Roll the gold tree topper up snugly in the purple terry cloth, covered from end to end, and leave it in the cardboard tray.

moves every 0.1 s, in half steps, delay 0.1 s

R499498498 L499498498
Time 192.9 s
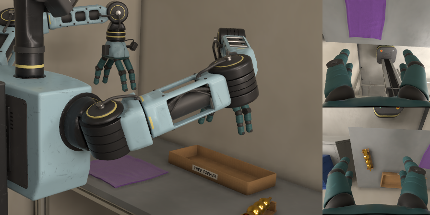C514 R547590592500600500427500568112t519434631i519566631m481566631r481434631e539548516 L467579659500600500573500432112t519566631i519434631m481434631r481566631e395537636

B502500501
B508501504
R499500498 L499500498 B516502509
B524503513
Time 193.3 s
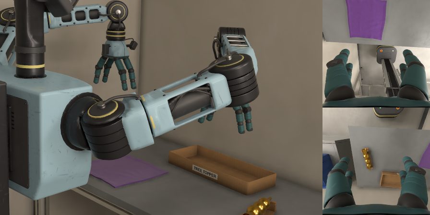C514 R547590594500600500426500567112t519434631i519566631m481566631r481434631e539548518 L467579660500600500574500433112t519566631i519434631m481434631r481566631e395537637

B532504516
B538505519
B543506522
B547506525
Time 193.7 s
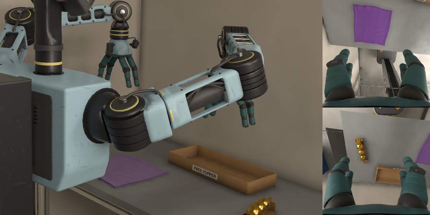C514 R552590613500600500423500563112t519434631i519566631m481566631r481434631e547548535 L469579675500600500577500437112t519566631i519434631m481434631r481566631e398537647

R496498498 B549507526
B551507527
B551507527
B550507526
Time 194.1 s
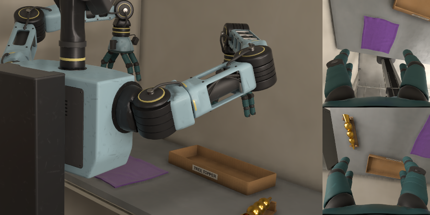C514 R557590642500600500418500557112t519434631i519566631m481566631r481434631e558548562 L469579697500600500582500443112t519566631i519434631m481434631r481566631e400537662

B547507524
B544506523
B539505520
B532504517
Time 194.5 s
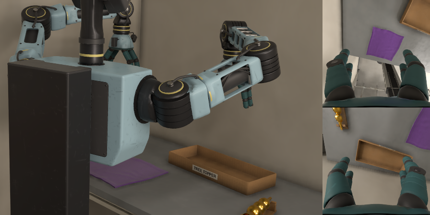C514 R559590669500600500414500551112t519434631i519566631m481566631r481434631e566548590 L467579717500600500586500449112t519566631i519434631m481434631r481566631e401537678

B525503513
B518502510
B510501505
hold
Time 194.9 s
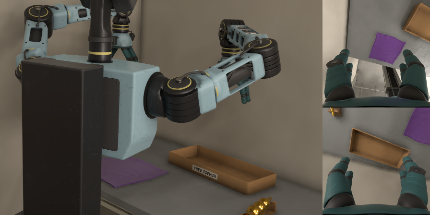C514 R560590681500600500412500548112t519434631i519566631m481566631r481434631e570547605 L466579726500600500588500452112t519566631i519434631m481434631r481566631e401537686

hold
hold
hold
hold
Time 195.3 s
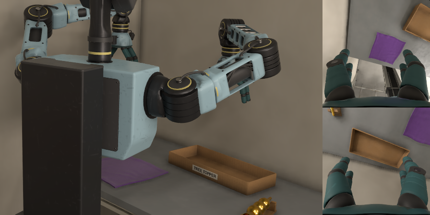C514 R559590681500600500412500548112t519434631i519566631m481566631r481434631e571547606 L466579726500600500588500452112t519566631i519434631m481434631r481566631e401537687

hold
hold
hold
E499501
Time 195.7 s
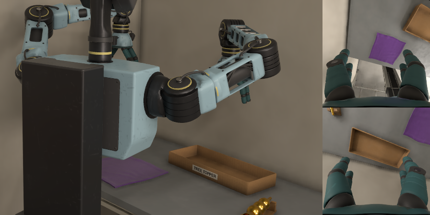C514 R560590682500600500412500548112t519434631i519566631m481566631r481434631e570548607 L466579727500600500588500452112t519566631i519434631m481434631r481566631e401537687

E484509
E456524
E427539
E411548
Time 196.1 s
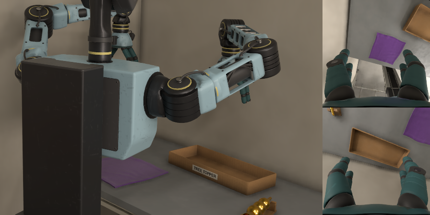C514 R560590682500600500412500548112t519434631i519566631m481566631r481434631e570548606 L466579726500600500588500452112t519566631i519434631m481434631r481566631e401537687

E416545
E441532
hold
hold
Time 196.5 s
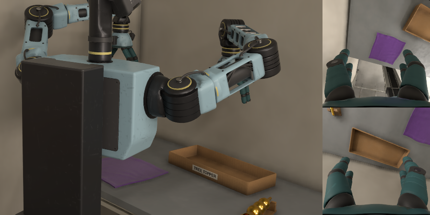C514 R560590682500600500412500548112t519434631i519566631m481566631r481434631e570548606 L466579726500600500588500452112t519566631i519434631m481434631r481566631e401537687

hold
hold
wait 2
R507518465t500503500i500497500m500497500r500503500 L484524485500484500500t500497500i500504500m500504500r500496500
R513536432500502500500t500512500i500488500m500488500r500512500 L470550473500470500500t500488500i500512500m500512500r500488500
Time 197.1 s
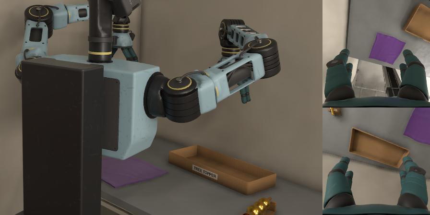C514 R560590682500600500412500548112t519434631i519566631m481566631r481434631e570548606 L466579726500600500588500452112t519566631i519434631m481434631r481566631e401537687

R519550406 L459566465500460500500t500488500i500512500m500512500r500488500
R520552399500502500500t500511500i500489500m500489500r500511500 L457566464500458500500t500489500i500511500m500511500r500489500
R522554398499502501500t500511499i500490499m500490499r500510499 L457568464500456500500t500489500i500511500m500511500r500489500
R520556399499504501500t500511500i500489500m500489500r500511500 L459570465500456500500t500489500i500511500m500511500r500489500
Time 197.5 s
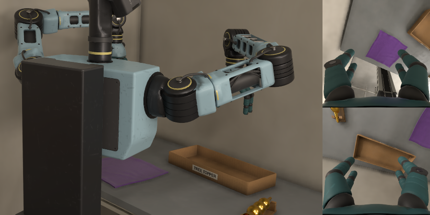C514 R563598668500600501412500548092t519446631i519554632m481554632r481446632e578552593 L460590721500600500596500473092t519554631i519446631m481446631r481554631e392541686

R520556399t500510500i500489500m500489500r500511500 L459570465500458500500t500489500i500511500m500511500r500489500
R520556399t500509500i500486500m500486500r500514500 L459568465497458500500t500489500i500511500m500511500r500489500e455524489
R522556398497502500500t500503500i500497500m500497500r500503500 L457568464497458500500t500489500i500511500m500511500r500489500e457528489
R522556398t500511499i500484499m500484499r500516499 L457568464500456500500t500489500i500511500m500511500r500489500e456540491
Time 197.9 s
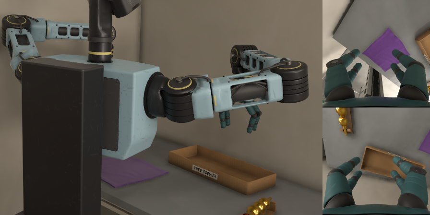C514 R566607652500600501413500550070t519458631i519544631m481544631r481456631e583558574 L453601716500600501600500497069t519542631i519456631m481456631r481544631e382546684

R522556398497504500500t500498500i500502500m500502500r500498500 L457568464500458500500t500494500i500512500m500512500r500488500e455546489
R520556399t500497500 L457570467500458500500t500495500i500505500m500505500r500495500e456550488
R520556399 L457570467500458500500t500496500i500506500m500505500r500495500e459552485
R520556399500502500500 L457568467500456500500t500492498i500510497m500510497r500490497e462550482
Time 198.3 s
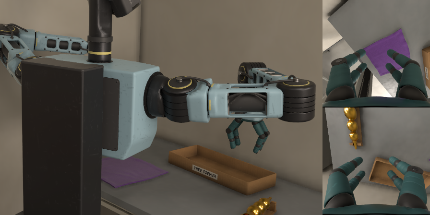C514 R571619632500600501414500551059t519461631i519537631m481537631r481463631e583566556 L445616709500600500596500527044t519530631i519470632m481470632r481530632e373554682

R522556398500504500500 L457568464499456501500t500499499i500502499m500502499r500498499e462550479
R519556398 L457568464499458501500t500501500i500501500m500501500r500499500
R519554401 L459570465500458500500t500502501i500497501
R517548411497502500500 L460564469500460500500
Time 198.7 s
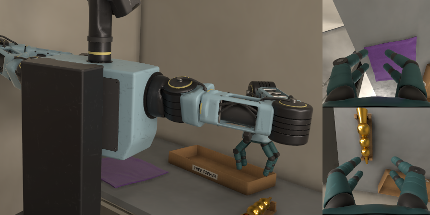C514 R575629613500600502415499553065t519459631i519541631m481541631r481459631e574575536 L437629703500600500585500553036t519527630i519474630m481474630r481526630e365563678

R512532439 L471544478500472500500
hold
hold
hold
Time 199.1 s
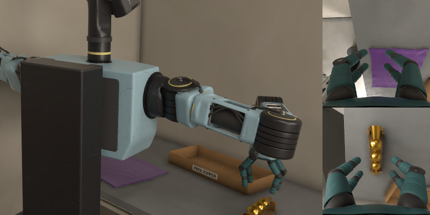C514 R577636601500600501416499554065t519459631i519541631m481541631r481459631e566578525 L432637699501600500574499568038t519527631i519473631m481473631r481527631e361568674

hold
hold
hold
R497498497 L497498497
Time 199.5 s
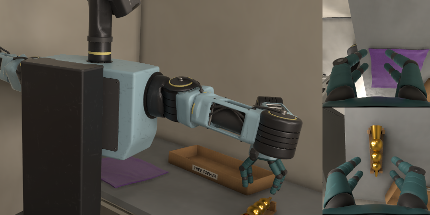C514 R577636601500600500416500554065t519459631i519541631m481541631r481459631e566578526 L432637699500600500574500568038t519527631i519473631m481473631r481527631e361568674

R497498497 L497498497
hold
hold
hold
R499518499t500512500i500489500m500489500r500511500e500506500 L499500499
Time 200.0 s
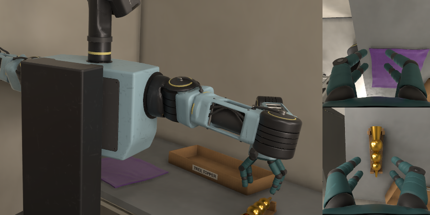C514 R577636601500600500416500554065t519459631i519541631m481541631r481459631e566578525 L432637698500600500574500568038t519527631i519473631m481473631r481527631e361568674

R499538499e501504501
R500554500t500512500i500488500m500488500r500512500e506500506
R500558500t500512500i500488500m500488500r500512500e507498507
R500554500t500512500i500487500m500487500r500513500
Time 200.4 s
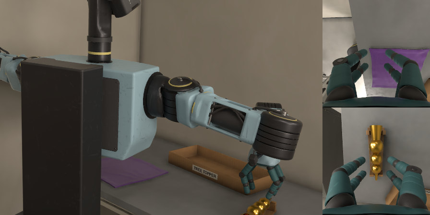C514 R577640601500600500416500554047t519469631i519533632m481532632r481467632e567578526 L432637698500600500574500568038t519527631i519473631m481473631r481527631e361568674

R499546499t500502499i500497499m500497499r500503499
R497538497t500505498i500491497m500491497r500509497
R497532497500500497500t500502500i500497499m500497499r500503499
Rt500507499i500491498m500491498r500509498
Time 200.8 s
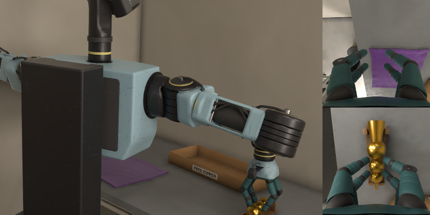C514 R577651601500600500416500554027t519478630i519522631m481522631r481478631e568578528 L432637699500600500574500568038t519527631i519473631m481473631r481527631e361568674

R499508499t500509498i500487497m500488497r500513497
Rt500511496i500484495m500485495r500515495
hold
hold
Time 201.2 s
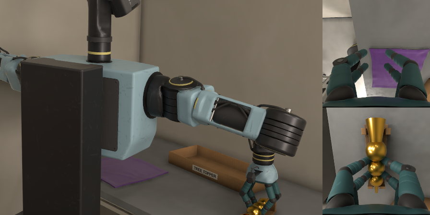C514 R577653601501600500416501554020t519482630i519518630m481518630r481482630e569577528 L432637698500600500574500568038t519527631i519473631m481473631r481527631e361568674

Rt500509497
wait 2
R499480499
R496454501
R480430514501494501500
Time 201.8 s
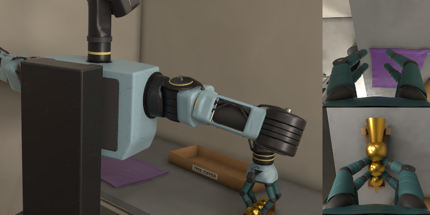C514 R577653601501600500416501554020t519482630i519518630m481518630r481482630e569577528 L432637699500600500574500568038t519527631i519473631m481473631r481527631e361568674

R461424529500488500500
R437442550500478500500
R419468566500472500500
R407488575499468501500
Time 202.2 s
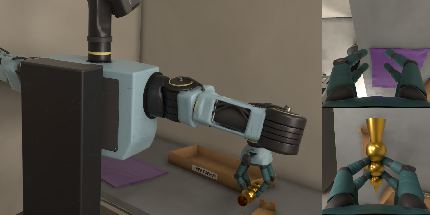C514 R571640606501600500412501548020t519482630i519518630m481518630r481482630e570576530 L432637698500600500574500568038t519527631i519473631m481473631r481527631e361568674

R402498577499468501500
R400500576501468501500
R399500575501468501500e538466641
R399500575501468501500e526462651 Le497506500
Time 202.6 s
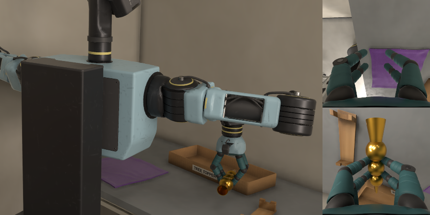C514 R554639620501600499404501530020t519482630i519518630m481518630r481482630e581571551 L432637699500600500574500568038t519527631i519473631m481473631r481527631e361568674

R400500576501466501500e510466655
R402502577501466501500e495476651
R400502579501466504500e478480649
R399502577500468503500
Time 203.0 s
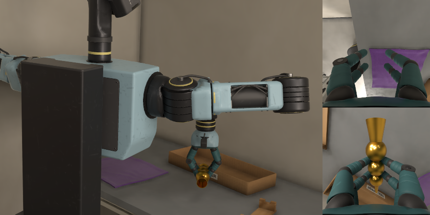C514 R537640635501600499400502509020t519482630i519518630m481518630r481482630e584565579 L432637699500600500574500568038t519527631i519473631m481473631r481527631e361569673

R399500577501468501500
R400500576501468501500
R400500576503466503500
R402500577503466503500
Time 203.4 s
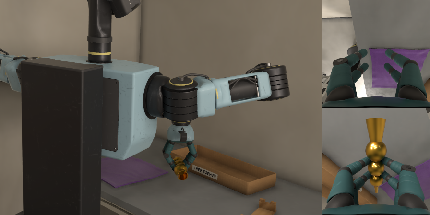C514 R521640647501600499400501492020t519482630i519518630m481518630r481482630e576564605 L432637699500600500574500568038t519527631i519473631m481473631r481527631e361569673

R402500577503468503500
R403500576503468503500
R402500575501468501500e409510579
R403500576503466500500e402510572
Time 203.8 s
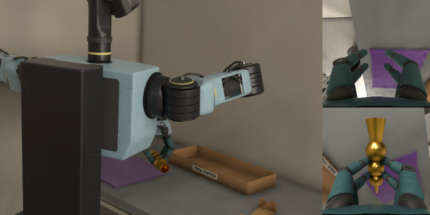C514 R501641663501600499405500469020t519482630i519518630m481518630r481482630e562566623 L432637699500600500574500568038t519527631i519473631m481473631r481527631e360569673

R402502577504466501500e400514562
R403502576504468501500
R407506572503470503500
R423524559504474501500
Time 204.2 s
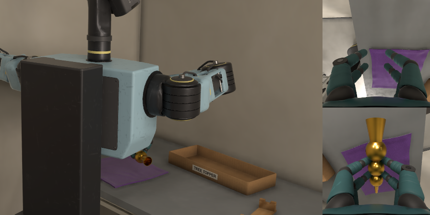C514 R483641678501600499413500450020t519482630i519518630m481518630r481482630e543568635 L431637699500600500574500568038t519527631i519473631m481473631r481527631e361568673

R442546544504480501500
R466558526503488500500
R487560510
R499550501
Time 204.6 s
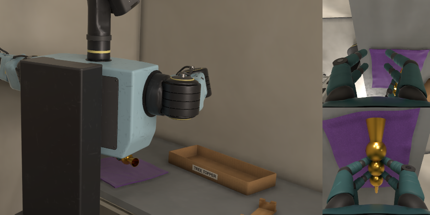C514 R471648687501600499421500439020t519482630i519518630m481518630r481482630e528575639 L431637699500600500574500568038t519527631i519473631m481473631r481527631e361568674

R501538499
R501522499
hold
hold
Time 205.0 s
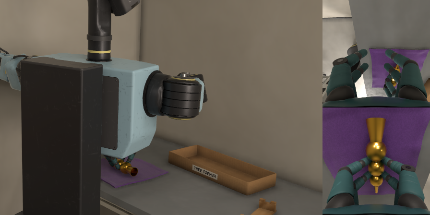C514 R471656688501600499421500438020t519482630i519518630m481518630r481482630e526579639 L432637699500600500574500568038t519527631i519473631m481473631r481527631e361568673

R501500496501500501500
hold
hold
Rt500507498i500489496m500490497r500510497
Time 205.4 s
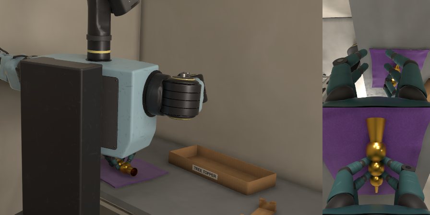C514 R471656688500600500421500438020t519482630i519518630m481518630r481482630e526579639 L431637699500600500574500568038t519527631i519473631m481473631r481527631e361568674

Rt500502499i500496499m500497499r500503499 L500498497
Rt500499500i500501500m500501500r500499500
Rt500497500i500503500m500503500r500497500
Rt500495500i500505500m500505500r500495500
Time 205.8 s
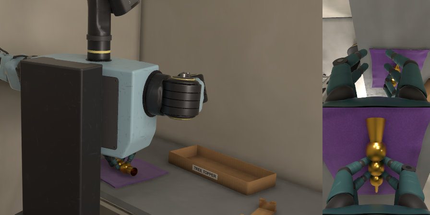C514 R471656688500600500421500438022t519481630i519519630m481519630r481481630e526579639 L431637699500600500574500568038t519527631i519473631m481473631r481527631e361568673

Rt500493500i500507500m500508500r500492500
Rt500494501r500493501
Rm500504501r500496501
hold
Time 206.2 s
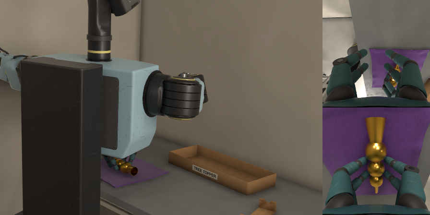C514 R471656687500600500421500438034t519474630i519525630m481525630r481475630e526579639 L432637699500600500574500568038t519527631i519473631m481473631r481527631e361568673

hold
R501496499i500501501
R501474499
R500450492 L503500494
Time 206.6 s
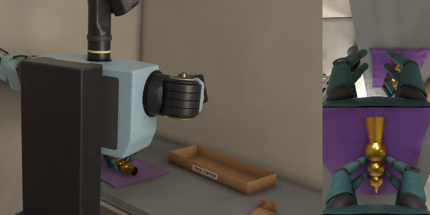C514 R471656687500600500421500438038t519473631i519527631m481527631r481473631e526579639 L431637699500600500574500568038t519527631i519473631m481473631r481527631e361568673

R497440466500498500500 L513512484
R494448435500496500500 L525526471
R489468403500492500500 L538542459
R487492384499490499500 L546552450
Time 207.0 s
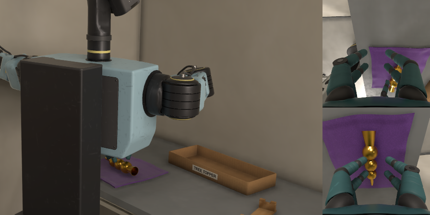C514 R470646681500600501422501437038t519473631i519528631m481527631r481473631e531573639 L434641696500600500574500568038t519527631i519473631m481473631r481527631e362568675

R488518390497492500500 L542560454
R491540410497494500500 L532562464e539520532
R494554443 L517558480e524524521
R497560472 L507548490
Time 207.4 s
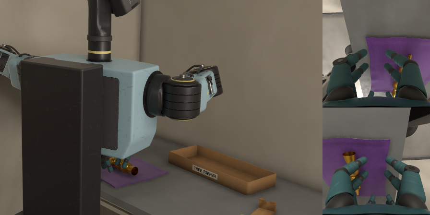C514 R468650663500600501425501433038t519473631i519528631m481527631r481473631e536572637 L441652689500600500574500568038t519527631i519473631m481473631r481527631e370568682

R498552490 L503538497
R501540496 L501528499
R501522496 L500518497
hold
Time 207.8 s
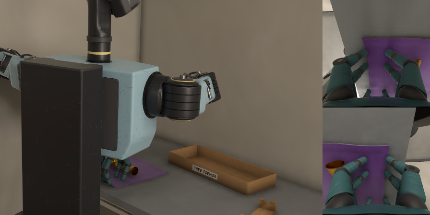C514 R468659661500600500426500433038t519473631i519528631m481527631r481473631e535577638 L442659688500600500574500568038t519527631i519473631m481473631r481527631e372572684

L500502497500502500500
L500502497r500501500
hold
R503506497t500505500i500494500m500494500r500505500 Lt500495500i500505500m500505500r500495500
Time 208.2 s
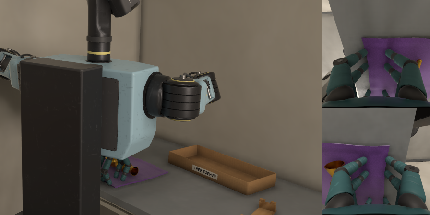C514 R468659661501600501426501433038t519473631i519527631m481527631r481473631e535577638 L442659688501600500574499567038t519527631i519473631m481473631r481527631e372572684

R504504499 L501500499
R506504500 L503500500t500495500i500505500m500505500
R504504501t500505500i500494500m500494500r500505500 L504500501t500495500i500505500m500505500r500495500
R504504501i500494500m500494500r500505500 L504500501t500495500i500505500m500505500r500495500
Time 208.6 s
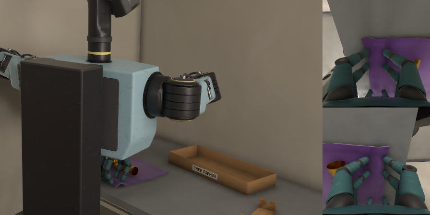C514 R468659661501600501426501433029t519477631i519522631m481522631r481476631e535577637 L442659689501600500574499567029t519522631i519477631m481477631r481523631e372572684

R504504501t500504500i500494500m500494500 L504500501t500495500i500505500m500505500
R506504500t500504500i500494500m500494500r500504500 L504500501t500495500i500505500m500505500r500495500
R507504501t500504501i500494500m500494500r500504501 L506502503t500495500i500505500m500505500r500496500
R506504503t500504501i500494500m500494500r500504501 L506502503t500495500i500505500m500505500r500496500
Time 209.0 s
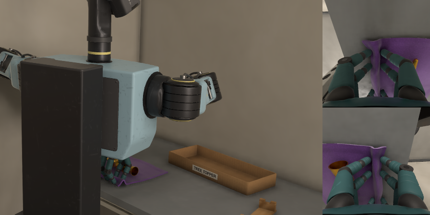C514 R469659662501600500426501433017t519482631i519515631m481515631r481481631e536577637 L443659689501600500574499567017t519516631i519483631m481483631r481518631e373572685

R506504503t500504501i500494500m500494500r500504501 L504500501t500495500i500505500m500505500r500496500
Rt500505500i500494500m500494500r500505500 L504500501t500495500i500505500m500505500r500496500
R506506500t500505500i500494500m500494500r500505500 L504500501t500495500i500505500m500505500r500496500
R506506500t500506500i500494500m500494500r500505500 L506502503t500495500i500505500m500505500r500496500
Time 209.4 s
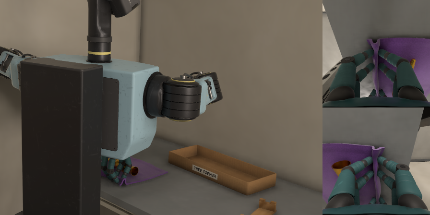C514 R470659663501600500426501433007t519486631i519509632m481508632r481486631e536577637 L444659690500600500574500567007t519511631i519488631m481489631r481513631e374572685

R507506501t500500499i500493499m500494499r500505500 Lt500495500i500506500m500505500r500496501
R506506503t500499500i500496499m500493499r500506500 L504502501t500494499i500507499m500506499r500496500
Rm500497498r500506499 L503502503t500499500i500503499m500507499r500501500
R504504501t500505499i500490496m500491496r500507497 L503500503m500508499
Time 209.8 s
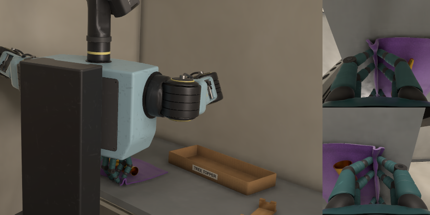C514 R470659663500600500426501433005t519487631i519508633m481508633r481488632e537577637 L445659691500600500574499567004t519508632i519488633m481491632r481511632e375572686

R506494503t500511495i500482490m500482490r500515492 L503492503t500494497i500511495m500508496r500492497
R507482504t500516492i500474484m500473484r500523487 L504480504t500488494i500520491m500516491r500482492
R509470506500502500500t500517492i500473484m500473484r500524486 L509470506500502500500t500483491i500527485m500523485r500473486
R511462506t500516493r500524487 L511466506t500482491i500528485m500525485r500474486
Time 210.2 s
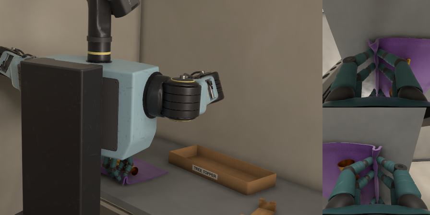C514 R471657664500600500426500433002t518488630i519506632m481507632r481489631e537576637 L445657692500600500574500567002t519508631i519489632m481493632r481511631e375571686

R516462510 L514464508
R520462514e511476497 L517466511t500483491
R526466520 L520468517
R529470522 L526470520
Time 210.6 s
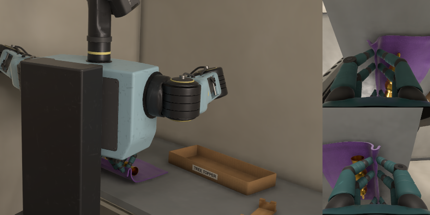C514 R474650667500600500425500434002t518488630i519506632m481507632r481489631e540572636 L448650694500600500575500566001t519508631i519490632m481493632r481511631e376569686

R531476525 L527472521
R534482525 L529476522
R534490525 L529484522
R533496527 L530492524
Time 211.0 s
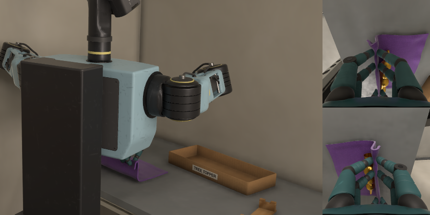C514 R480646672500600500425500434002t518488630i519506632m481507632r481489631e543570635 L453646698500600500575500566001t519508631i519490632m481493632r481511631e380567689

R531502525 L529500522
R530506524 L526506520
R527508518 L523508517
R524510515 L521508515
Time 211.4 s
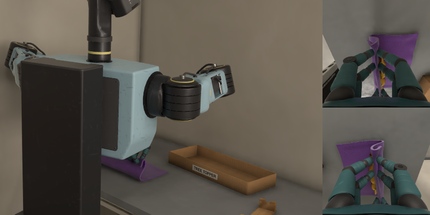C514 R485646677500600500425500434002t518488630i519506632m481507632r481489631e545570634 L458646703500600500575500566001t519508631i519490632m481493632r481511631e385567691

R516508510 L514506508
R509504503
hold
hold
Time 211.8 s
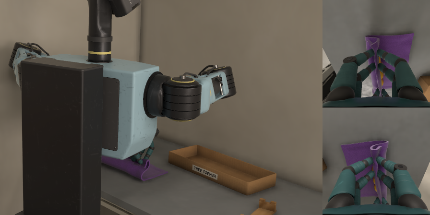C514 R488648679500600500425500434002t518488630i519506632m481507632r481489631e546571634 L460647705500600500575500566001t519508631i519490632m481493632r481511631e388568692

hold
R501500499i500475485 L503498500i500526486m500524486r500475487
R504500501t500508496i500485491m500484491r500515492 L504498501t500492495i500517491m500514491r500484492e509494503
R507498504t500494500i500505498m500505498r500497498 L507496504t500508499i500497498m500495498r500503498
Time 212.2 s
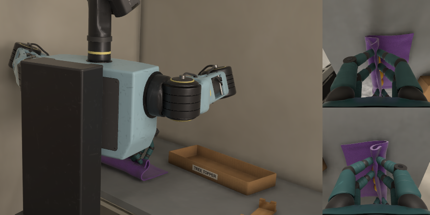C514 R488648679500600500425500434002t518488630i519506632m481507632r481489631e546571634 L460647705500600500575500566001t519508631i519490632m481493632r481511631e388568692

R511496506t500485501i500520499m500519499r500484500 L510494507t500519500i500484499m500481499r500516500
R516494510t500483501i500522499m500522499r500482500 L514492511t500520501i500480500m500479500r500519501
R520490514i500519500m500520500r500484501 L520490514t500515500m500482500r500516501
R524486518t500495500i500509500m500509500r500493500 L526486517t500506500i500492500m500491500r500508500
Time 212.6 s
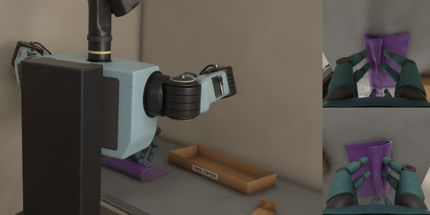C514 R490647681500600500425500434033t518474631i519523631m481523631r481476631e546571633 L462646707500600500575500566033t519526631i519476631m481477631r481524631e390567693

R527484521i500503500 L529484522t500501500i500498500m500497500r500502500
R530480524t500501500m500499500 L530480524
R529478522499502501500m500499500 L529478522500500503500t500499500
R519476513492500511500 L519478513492500511500m500501500
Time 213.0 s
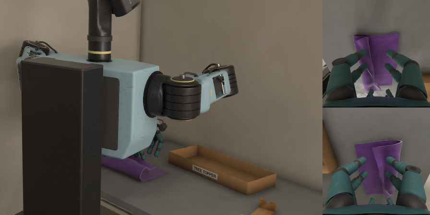C514 R495644685500600500425500434040t518472631i519528631m481529631r481472631e547570633 L467644711500600500575500566041t519529631i519472631m481471631r481528631e395566694

R506478500480500523500 L506478500482500521500
R490484487473500530500 L491484489475500529500
R479490476471500533500 L481488479473500530500
R464496465471500533500 L469496469472500531500
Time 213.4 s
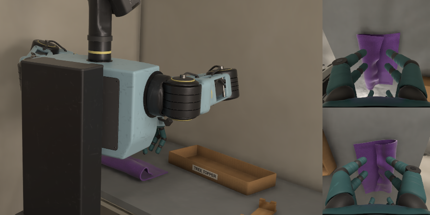C514 R495640685486598487426481435040t518472631i519528631m481528631r481472631e549572632 L467640711487598488574518565040t519528631i519472631m481472631r481528631e403565696

R454500458472500534500 L460502461472500531500
R450504454472500534500 L454506455473500533500
R449506452472500534500 L453506457473502533500
R451506452471500533500 L454508455472502531500
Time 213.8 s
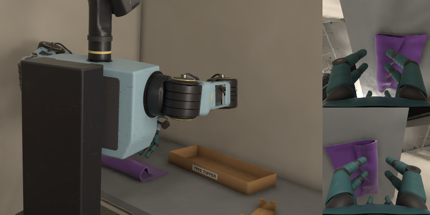C514 R486641678466589470433455441040t518472631i519528631m481528631r481472631e548578632 L460641704468590472568543560040t519528631i519472631m481472631r481528631e408567696

R450506451471500533500 L453508457471500533500e523514500
R449506452471500533500 L453508457471500533500
R451506455472500531500 L456508459475500531500
R467502468482500521500 L470504471482500521500
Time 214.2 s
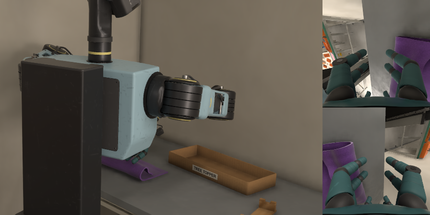C514 R478641670451576457443435450040t518472631i519528631m481528631r481472631e547587631 L452642697453578458559563551040t519528631i519472631m481472631r481528631e411569697

hold
hold
hold
hold
hold
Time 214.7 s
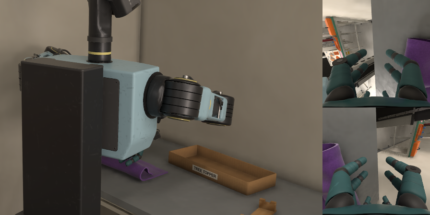C514 R473641666445567451449426455040t518472631i519528631m481528631r481472631e546591630 L448642694446569452552572546040t519528631i519472631m481472631r481528631e412571697

hold
R503502497 L501500496
hold
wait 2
R499510496499500501500 L501512499
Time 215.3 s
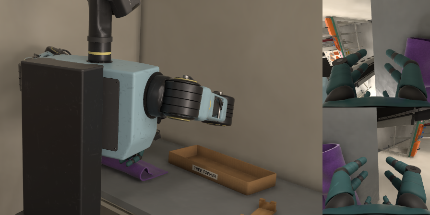C514 R474642666445567451449426456040t518472631i519528631m481528631r481472631e546591630 L448642694446569452552572546040t519528631i519472631m481472631r481528631e412571697

R497518494 L500524500
R497522494 L500526500
R500516494 L500518500
R506508500 L507508504
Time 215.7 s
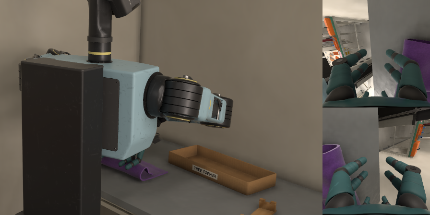C514 R473645666444567450450425456040t518472631i519528631m481528631r481472631e545592630 L448646694446569452552572546040t519528631i519472631m481472631r481528631e413573697

R513502507 L514502508
R523498517 L523498514
R529496522 L527496521
R534496525 L531494525
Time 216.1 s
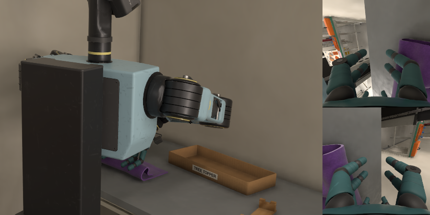C514 R476646668444567451450425456040t518472631i519528631m481528631r481472631e545592630 L451647696446569452552572546040t519528631i519472631m481472631r481528631e416574696

R533496527 L533494527
R536494526 L536494526
R536494526 L536494526
R534494528 L536492526
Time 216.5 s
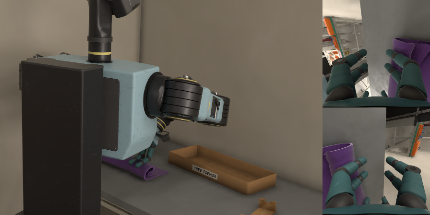C514 R482645673444567450450425456040t518472631i519528631m481528631r481472631e543591632 L457646702446569452552572546040t519528631i519472631m481472631r481528631e424576695

R533494527 L533492527503500500500
R531492525 L531490525
R529494522503500497500r500499501 L530492524504500499500
R521496515511500489500 L521494515510502490500
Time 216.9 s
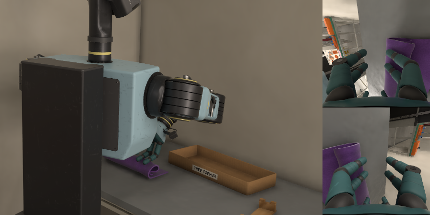C514 R488644678444566450450425456040t518472631i519528631m481528631r481472631e539590634 L462645707446569452552572546040t519528631i519472631m481472631r481528631e433578693

R513498507520500477500 L511498508520502480500
R507500501525500471500 L503500503525500471500
R503502500527500470500 L500500500528500469500
R503504500528500469500 L501502499528500469500
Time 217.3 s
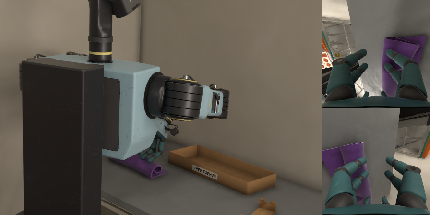C514 R491644681454579459441438448040t518472631i519528631m481528631r481473631e542586633 L466645710455581461560559554040t519528631i519472631m481472631r481528631e429575694

R504504501528500469500r500498500 L504502501527500470500
R506506503528500469500 L506504503525500469500
R506508503527500470500 L506506503525500469500
R506508503527500470500 L504508501525500469500e439480499
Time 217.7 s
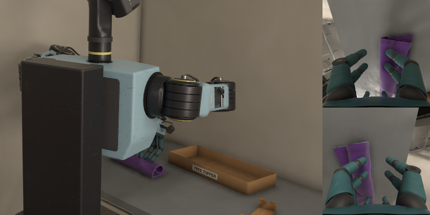C514 R492645682471592474431462439040t518472631i519528631m481528631r481473631e547580632 L467646711472593477570536562040t519528631i519472631m481472631r481528631e416570696

R506508503528500469500r500497500 L503508503527498470500
R504510501528500469500 L506508503527498470500
R507512501528500469500 L506508503527500470500
R507512501528500469500 L506510503527500470500
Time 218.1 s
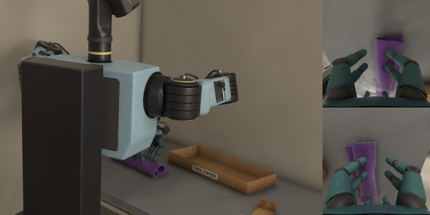C514 R494648684491599492425487435040t518472631i519528631m481528631r481471631e548575632 L468648712491599493574511566040t519528631i519472631m481472631r481528631e405566696

R507510504528500469500 L507510504527500470500
R507512504527500470500 L509510506525500469500
R509512506527500470500r500500501 L509510506525500469500
R511510508521500476500r500501500e476482510 L513508507521500476500
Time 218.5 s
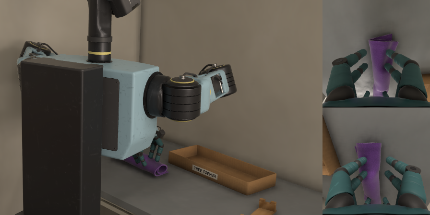C514 R495650685510599509425514435040t518472631i519528631m481528631r481470631e546570634 L470650714510599510574486566040t519528631i519472631m481472631r481528631e396567694

R517508511515500481500 L517506508515502481500
R517502511r500502500 L518500510
R516498510 L516496510504500496500
R510496504
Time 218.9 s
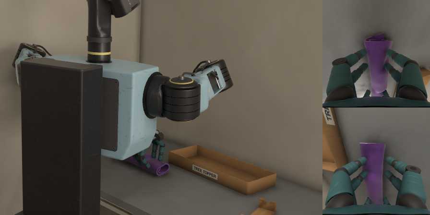C514 R498651687520596518428527437040t518472631i519528631m481528631r481471631e543567635 L472651716520596518572473563040t519528631i519472631m481472631r481528631e392569693

R506496500r500501500
hold
hold
hold
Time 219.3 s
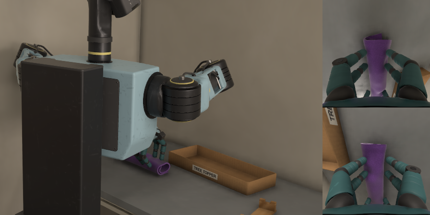C514 R499651688520596518428527436040t518472631i519528631m481528631r481472631e543567635 L473651717521596519572472564040t519528631i519472631m481472631r481528631e392568694

Rt500494500i500506500m500506500r500494500 Lt500506500i500494500m500494500r500506500
R500498497t500482500i500517500m500517500r500482500 L500496497t500517500i500482500m500482500r500518500
Rm500517500r500483500 Li500483500m500483500r500517500
R500496497i500512500 L499496496
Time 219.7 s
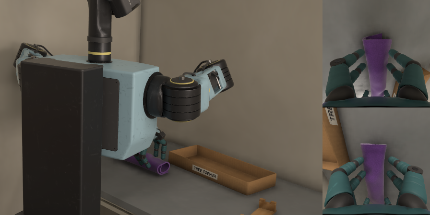C514 R499650688520596518428527436059t518462631i519537631m481537631r481463632e543567635 L473651717521596519572472563059t519538631i519463631m481463631r481537632e392568694

L499496496
L499496496
L499496496
R501496499
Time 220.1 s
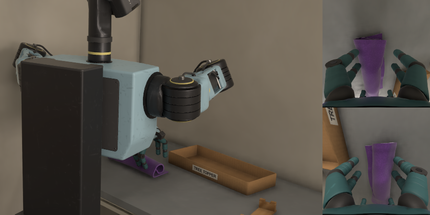C514 R499650688520596518428527436074t518454631i519545631m481545631r481455631e543567635 L473650716521596519572472563074t519545631i519455631m481455631r481545631e392568694

L499496496
L499496496
L499498496
hold
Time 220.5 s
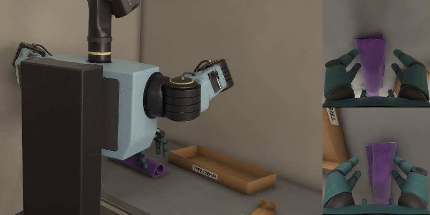C514 R499650688520596518428527436074t518454631i519545631m481545631r481455631e543567635 L473650716521596519572472563074t519545631i519455631m481455631r481545631e391568693

hold
R494504492 L494504492
R490508487 L489508486
R489518486 L487518485
R491526489 L490524487
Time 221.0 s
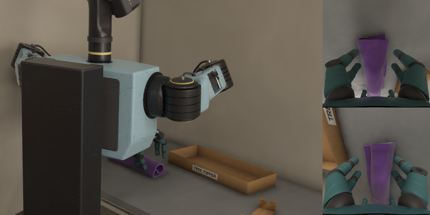C514 R498651688520596518428527437074t518454631i519545631m481545631r481455631e543567635 L472651715521596519572472563074t519545631i519455631m481455631r481545631e390568693

R496526493 L496526493
R499522496 L499522496
hold
R501506496 L500504497
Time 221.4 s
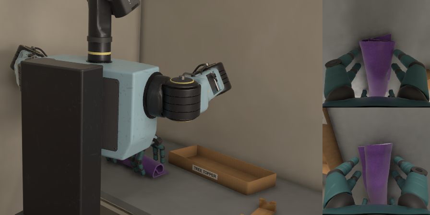C514 R497655687520596518428527436075t518454631i519545631m481545631r481455631e541570636 L470655714521596519572472564074t519545631i519455631m481455631r481545631e390570693

hold
hold
hold
R503500500t500512500i500488500m500488500r500511500 L503500500t500488500i500512500m500512500r500489500
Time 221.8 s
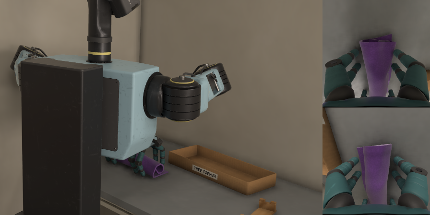C514 R497656686520596518428527436075t518454631i519545631m481545631r481455631e541570636 L470656714521596519572472563074t519545631i519455631m481455631r481545631e390571693

R504502501 L506502503
R504502501t500512500i500488500m500488500r500511500 L506502503t500488500i500512500m500512500r500489500
R504500501t500512500i500488500m500488500r500512500 L507502501t500488500i500512500m500512500r500488500
R504500501t500512500i500488500m500488500r500512500 L506500503t500488500i500512500m500512500r500488500
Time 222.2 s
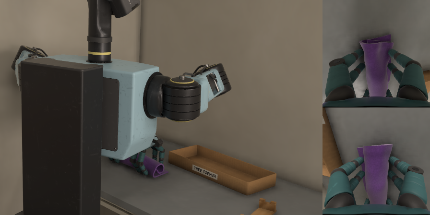C514 R497656687520596518428527436051t518467631i519534631m481534631r481465631e541570636 L471656715521596519572472564050t519533631i519466631m481466631r481535631e391571693

R506500500t500512500i500488500m500488500r500512500 L506500503t500488500i500512500m500512500r500488500
R507502501t500506500i500488500m500488500r500512500 L506500503t500487500i500513500m500512500r500487500
Rt500506500i500495500m500495500r500506500 L507500501t500494500i500512500m500512500r500487500
R506502503i500495500m500494500r500506500 L507500501t500494500i500506500m500505500r500494500
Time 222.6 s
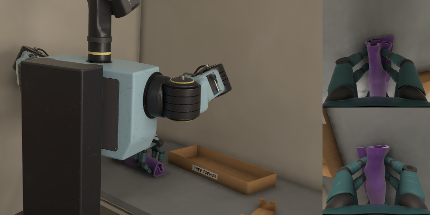C514 R498657688520596518428527436028t518479631i519522631m481523631r481477632e542571636 L472657715521596519572472564025t519519631i519478631m481478631r481523632e392571694

R506500503t500504499i500495498m500494498r500506498 L506500503i500505500m500506500r500493500
R506500503t500507497i500489496m500488496r500512496 L507502504t500496499i500504498m500506498r500493498e511498506
R504500501t500510496i500485494m500484494r500516494 L507502504t500493497i500510496m500512496r500487495e513496504
R504502501i500487496r500514495 L507502501t500491496i500514494m500516494r500483493
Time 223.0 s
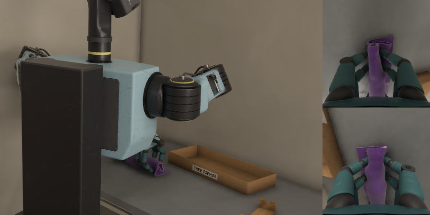C514 R499657688520596518428527436019t518482631i519518631m481520631r481481631e542571635 L473657716521596519572472564012t519514631i519485631m481482632r481518632e393571694

R504502501 L506500500
R503500500m500488496 L504500499
hold
Rt500504499
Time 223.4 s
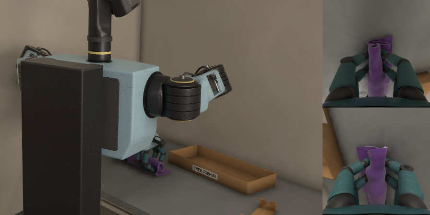C514 R500657689520596518428527436011t518487629i519514630m481517630r481485630e542571635 L474657717521596519572472564006t519510630i519488630m481484631r481516631e395571694

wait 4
Rr500510497
hold
Ri500492497m500489497
Rt500504499
Rr500509497
Ri500493498m500490497
Rt500503500i500494498m500491497r500508498
Rt500502500i500495498m500492497r500507498
Rt500501500i500496499m500493498r500505499 Li500510496
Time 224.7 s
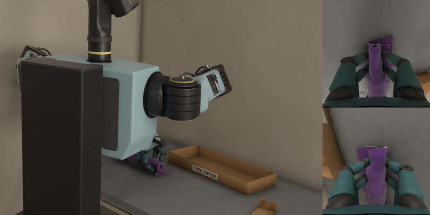C514 R500657689520596518428527436011t518487629i519514630m481517631r481485630e542571635 L474657717521596519572472564005t519510630i519489630m481485631r481515631e395571694

Rt500501500i500497499m500495499r500504499
Rt500500501i500498499m500496499r500503499
Ri500499499m500496499r500502499
Ri500499500m500497499r500502500
R501484499503500497500 L501484499501500499500
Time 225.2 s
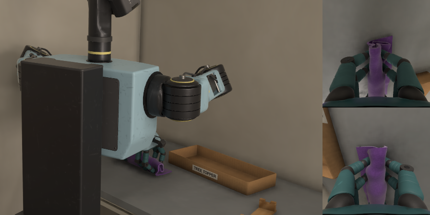C514 R500657689520596518428527436014t519485631i519516630m481518631r481483630e542571635 L474657717521596519572472564005t519510630i519489629m481485631r481515631e395571694

R501460499506500494500t500500499i500499500r500502500 L501460499506500494500
R501432499510500490500 L501434499508500491500
R501414499510500487500 L503414497511500489500
R511406497511500486500 L513406496513500487500
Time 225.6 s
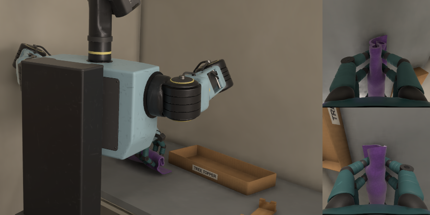C514 R500650689524595522429532438015t519485630i519516631m481519631r481483631e542567635 L474649718525594522571467563004t519510629i519490629m481486631r481514630e392569693

R527406498513500484500 L530406498514502486500
R554422499513502484500i500498499r500503499 L557422499514502486500e518476504
R583444501511502486500t500502500i500497499m500495499r500504499 L585446502513502487500e555478515
R606470500510502487500e552468461 L606472500510500490500e582486522
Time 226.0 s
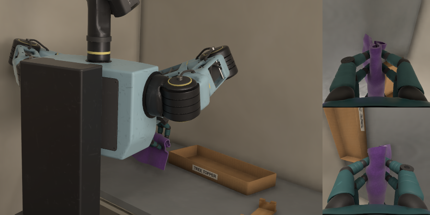C514 R506634690533590529432544441015t519484630i519516631m481519631r481483631e545557632 L481634718533590529568456559004t519510629i519490629m481486631r481514630e389564692

R617486500508502489500i500496499m500494499r500505499e555478458 L617488500508500491500e598496523
R619496499507502490500i500497499m500495499r500504499e556486457 L619496499507500490500e602504516
R617498497506502491500r500503499 L619498499508502489500
R615498497506500491500t500501500i500498500m500496499 L619500499510502490500
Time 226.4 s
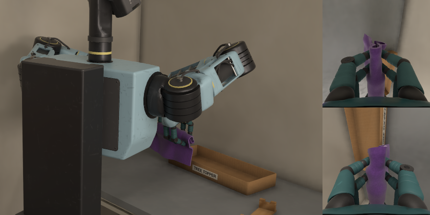C514 R527632690538586533435551444015t519485631i519516631m481518631r481483631e555552625 L502631719538586533565450557004t519510629i519490629m481486631r481513630e405563696

R616498499507500490500 L620498500508502491500
R617498500508500491500r500502499 L620500500508500491500
R617500500508502491500i500498499m500497499e541500453 L620500500508500489500
R616500499507502490500 L619500499508500489500
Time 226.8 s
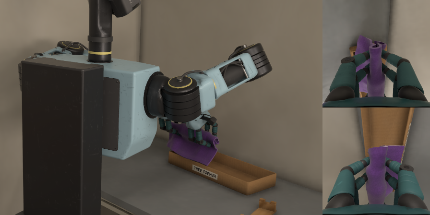C514 R546631691542583537437556446015t519485631i519516631m481518631r481483631e565552616 L521631720542583536563445554004t519510629i519490629m481487630r481513630e424565695

R613498499507502490500e538518456 L617498500510502490500
R610496499507502490500i500499500r500503500e539528454 L612498500508502491500
R605498499508502491500 L606500500508502491500
R579500499 L579500499507500493500
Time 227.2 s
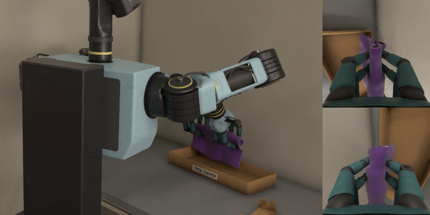C514 R570631691547579540440562449016t519485631i519517631m481518631r481482631e573555607 L545631720547579540560439551004t519510630i519490629m481487630r481513630e443570689

R541498498 L542498500
R510498498
R494496500500500497500
R494498500
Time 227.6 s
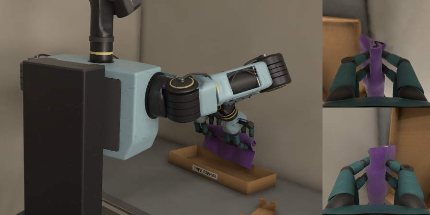C514 R578632691548577541441563451016t519485631i519517631m481519631r481482632e576557603 L554631720548577542559436550004t519510630i519490629m481487630r481513630e453573683

L497498497501500499500
hold
hold
R494498500
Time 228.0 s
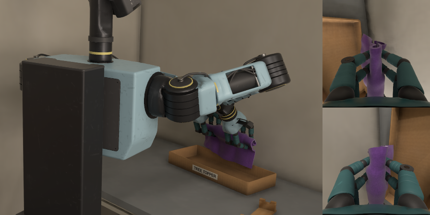C514 R578632691549577541441564450016t519485631i519517632m481519631r481482632e575557603 L554631720549577542559436549004t519510630i519490629m481487630r481513630e452573683

hold
hold
hold
R497500500 L499502499
R500518503e500522508 L501520501
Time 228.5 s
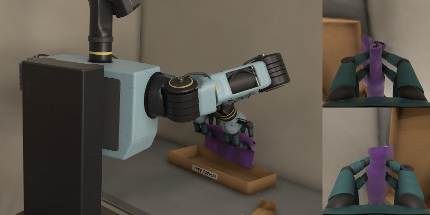C514 R578632691549577541441564451016t519485631i519517632m481519631r481482632e575557603 L553631720549577542559436549004t519510630i519490629m481487630r481513630e452573683

R501538504e503538508 L501540504
R499554501499498501500 L497556500499498501500
R490560496497498503500 L491560494497498503500
R480554486496500504500 L479554485496500504500
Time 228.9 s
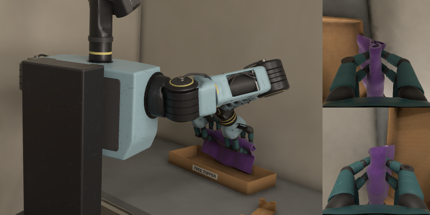C514 R578636692549577541441564450016t519485631i519517632m481519631r481482632e576562604 L554636721549577542559436549004t519510630i519490629m481487630r481512630e454577682

R469546478493500507500 L469546475493500507500
R463538472492500509500 L463540469492500509500
R463536469493500510500 L463536469492500511500
R467532473493500510500 L469534472492500511500
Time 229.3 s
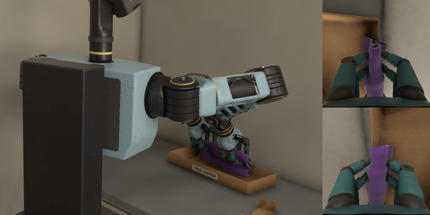C514 R574647688545581538439559448016t519485631i519517632m481519631r481482632e576566605 L550647718545580539561440552004t519510630i519490629m481487630r481512630e452580683

R474530478492500509500 L474530478492500511500
R479526485492500509500 L479526482492500509500
R481522487492500509500 L483522486493500507500
L487514490494498506500
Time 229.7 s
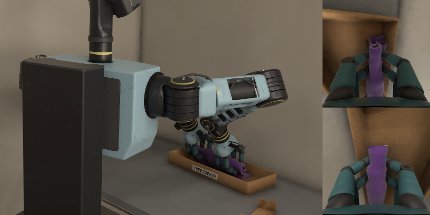C514 R570653684540585534435553445016t519485631i519517632m481519631r481482632e576568605 L545653714540585535565447555004t519510629i519490629m481487630r481512630e451581684

R493504496
hold
hold
hold
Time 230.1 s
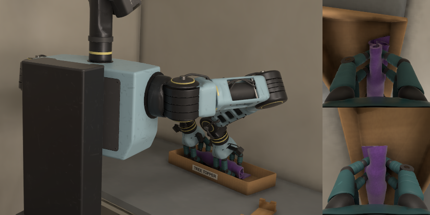C514 R568655683538587532434550444016t519485631i519517632m481519631r481482632e576569606 L544655713538586533566450556004t519510629i519490629m481487630r481512630e451582683

R499496501t500499500i500499499m500498499r500501499 L500496500t500497499i500506498m500509497r500492497
R501494501t500493501i500505500m500504500r500495500 L501496501t500506501i500495500m500499499r500502500
R503492503t500487500i500511500m500510500r500489500 L503494503t500517501i500483501m500487500r500514501
R503492503501500499500t500486500i500513500m500512500r500488500 L503490503501500499500t500520501i500479501m500483500r500518501
R503488503503500497500r500490499e499490501 L503486503504500496500i500483501m500483500r500518500
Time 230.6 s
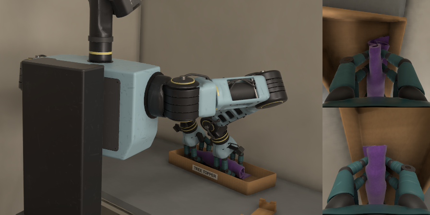C514 R569655684538587532434550444027t519478632i519521632m481522631r481478632e576569606 L544655713538587533566450556014t519516630i519486630m481484630r481516630e452582683

R503484503504500496500r500495499 L500482503506500494500m500490500r500510500
R501480504506500494500 L500482503506500494500m500496500r500504500
R501480504507500493500 L500480503507500493500
R504478504507500490500 L503480503506500491500m500501500
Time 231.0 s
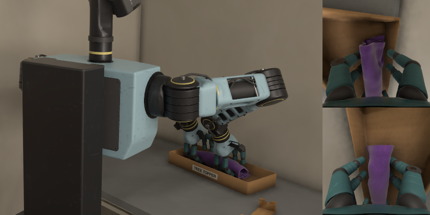C514 R570652685540585534435553445046t519469631i519531632m481531631r481469631e576567605 L545652714540585535564447555045t519531631i519469631m481468631r481531631e451581684

R507478504507500490500 L504478504507500490500e496484504
R506478506506500491500 L506478506507500490500e500484503
R507480507507500493500 L506478508507500493500e503488500
R509480508507500493500 L509480508507500493500e501498499
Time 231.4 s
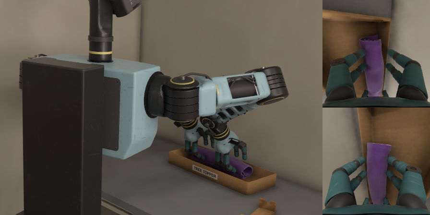C514 R571649685544582537438558447046t519469631i519531632m481532631r481469631e576566605 L546649715544581538562442553046t519531631i519469631m481469631r481532631e450578685

R510482510507500493500 L510482510507500493500
R511484511506500491500 L510484510506500491500
R511482511506500491500 L510482510504500493500
R509470508 L509468508504500496500
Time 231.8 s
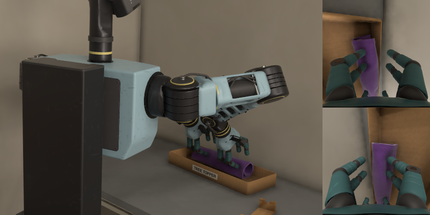C514 R573646687547578541440562450046t519469631i519531632m481532631r481469631e576565605 L549645717548578542559437550046t519531631i519469631m481469631r481532631e450578685

R504452504 L504452504
R493434493499500501500 L493436493499500501500
R479428482496500504500e504460479 L477428480496500504500
R454434464492500511500 L453434462490500510500
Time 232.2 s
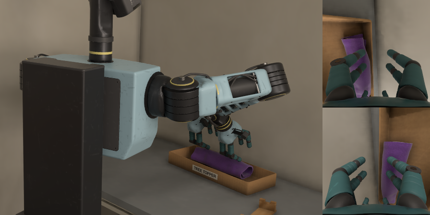C514 R575638689549576542442565451046t519469631i519531632m481532631r481469631e577562603 L550638718549576543558435549046t519531631i519469631m481469631r481532631e450574685

R434444447489500514500 L434444447489500514500
R424452437485500516500 L423452436486502517500
R420456433483500517500 L420458433485500519500e452454517
R420458433483500517500 L419460432482500519500e452458515
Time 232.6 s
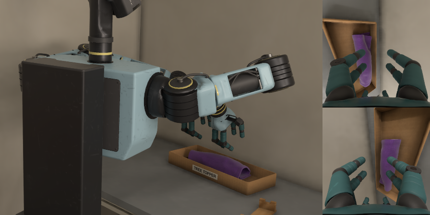C514 R565627680543582538438557447046t519469631i519531632m481532631r481469631e578556598 L540627709544581538562442553046t519531631i519469631m481469631r481532631e441565690

R422458434483502517500 L420460433483500520500e456460510
R427462440485500516500 L426462439485500519500
R436468448486500514500 L436468448487500516500
R459480465 L459480465490500510500
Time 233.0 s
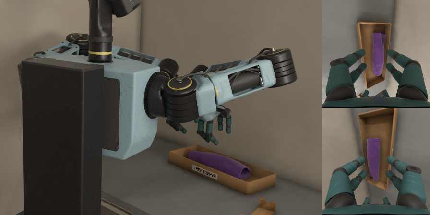C514 R552620670536588531433547443046t519469631i519531632m481532631r481469631e578552594 L528620699536588531567452557046t519531631i519469631m481469631r481532631e432558692

hold
R494498494 L494498494
hold
R497500497499500501500
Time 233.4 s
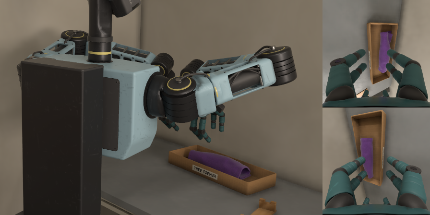C514 R546617664531591527431541441046t519469631i519531632m481532631r481469631e578551593 L521617693531591527569459559046t519531631i519469631m481469631r481532631e429556693

hold
hold
hold
hold
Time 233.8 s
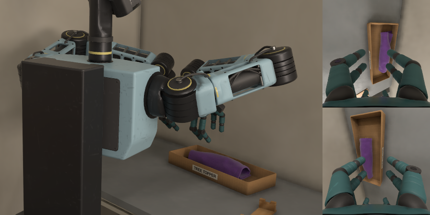C514 R546617664531592526430540440046t519469631i519531632m481532631r481469631e578551593 L521617693531591527569459559046t519531631i519469631m481469631r481532631e430556693

L497500500
hold
L494498500
L496498499
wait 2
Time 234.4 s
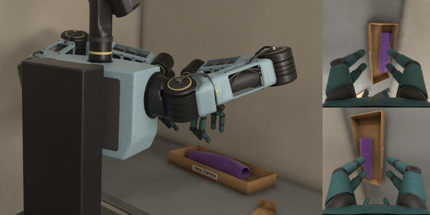C514 R546617664531592526430540440046t519469631i519531632m481532631r481469631e578551593 L521617693531591527569459559046t519531631i519469631m481469631r481532631e429556693

hold
hold
hold
hold
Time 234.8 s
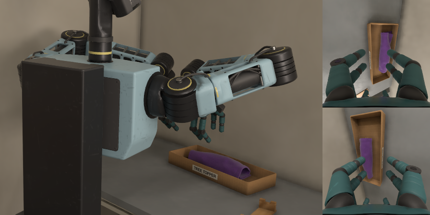C514 R546617664531592526430540440046t519469631i519531632m481532631r481469631e578551593 L521617693531591527569459559046t519531631i519469631m481469631r481532631e429556693

hold
hold
hold
hold
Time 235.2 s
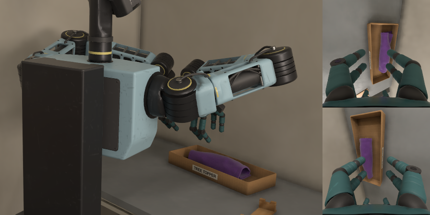C514 R546617664531592526430540440046t519469631i519531632m481532631r481469631e578551593 L521617693531591527569459559046t519531631i519469631m481469631r481532631e429556693

done
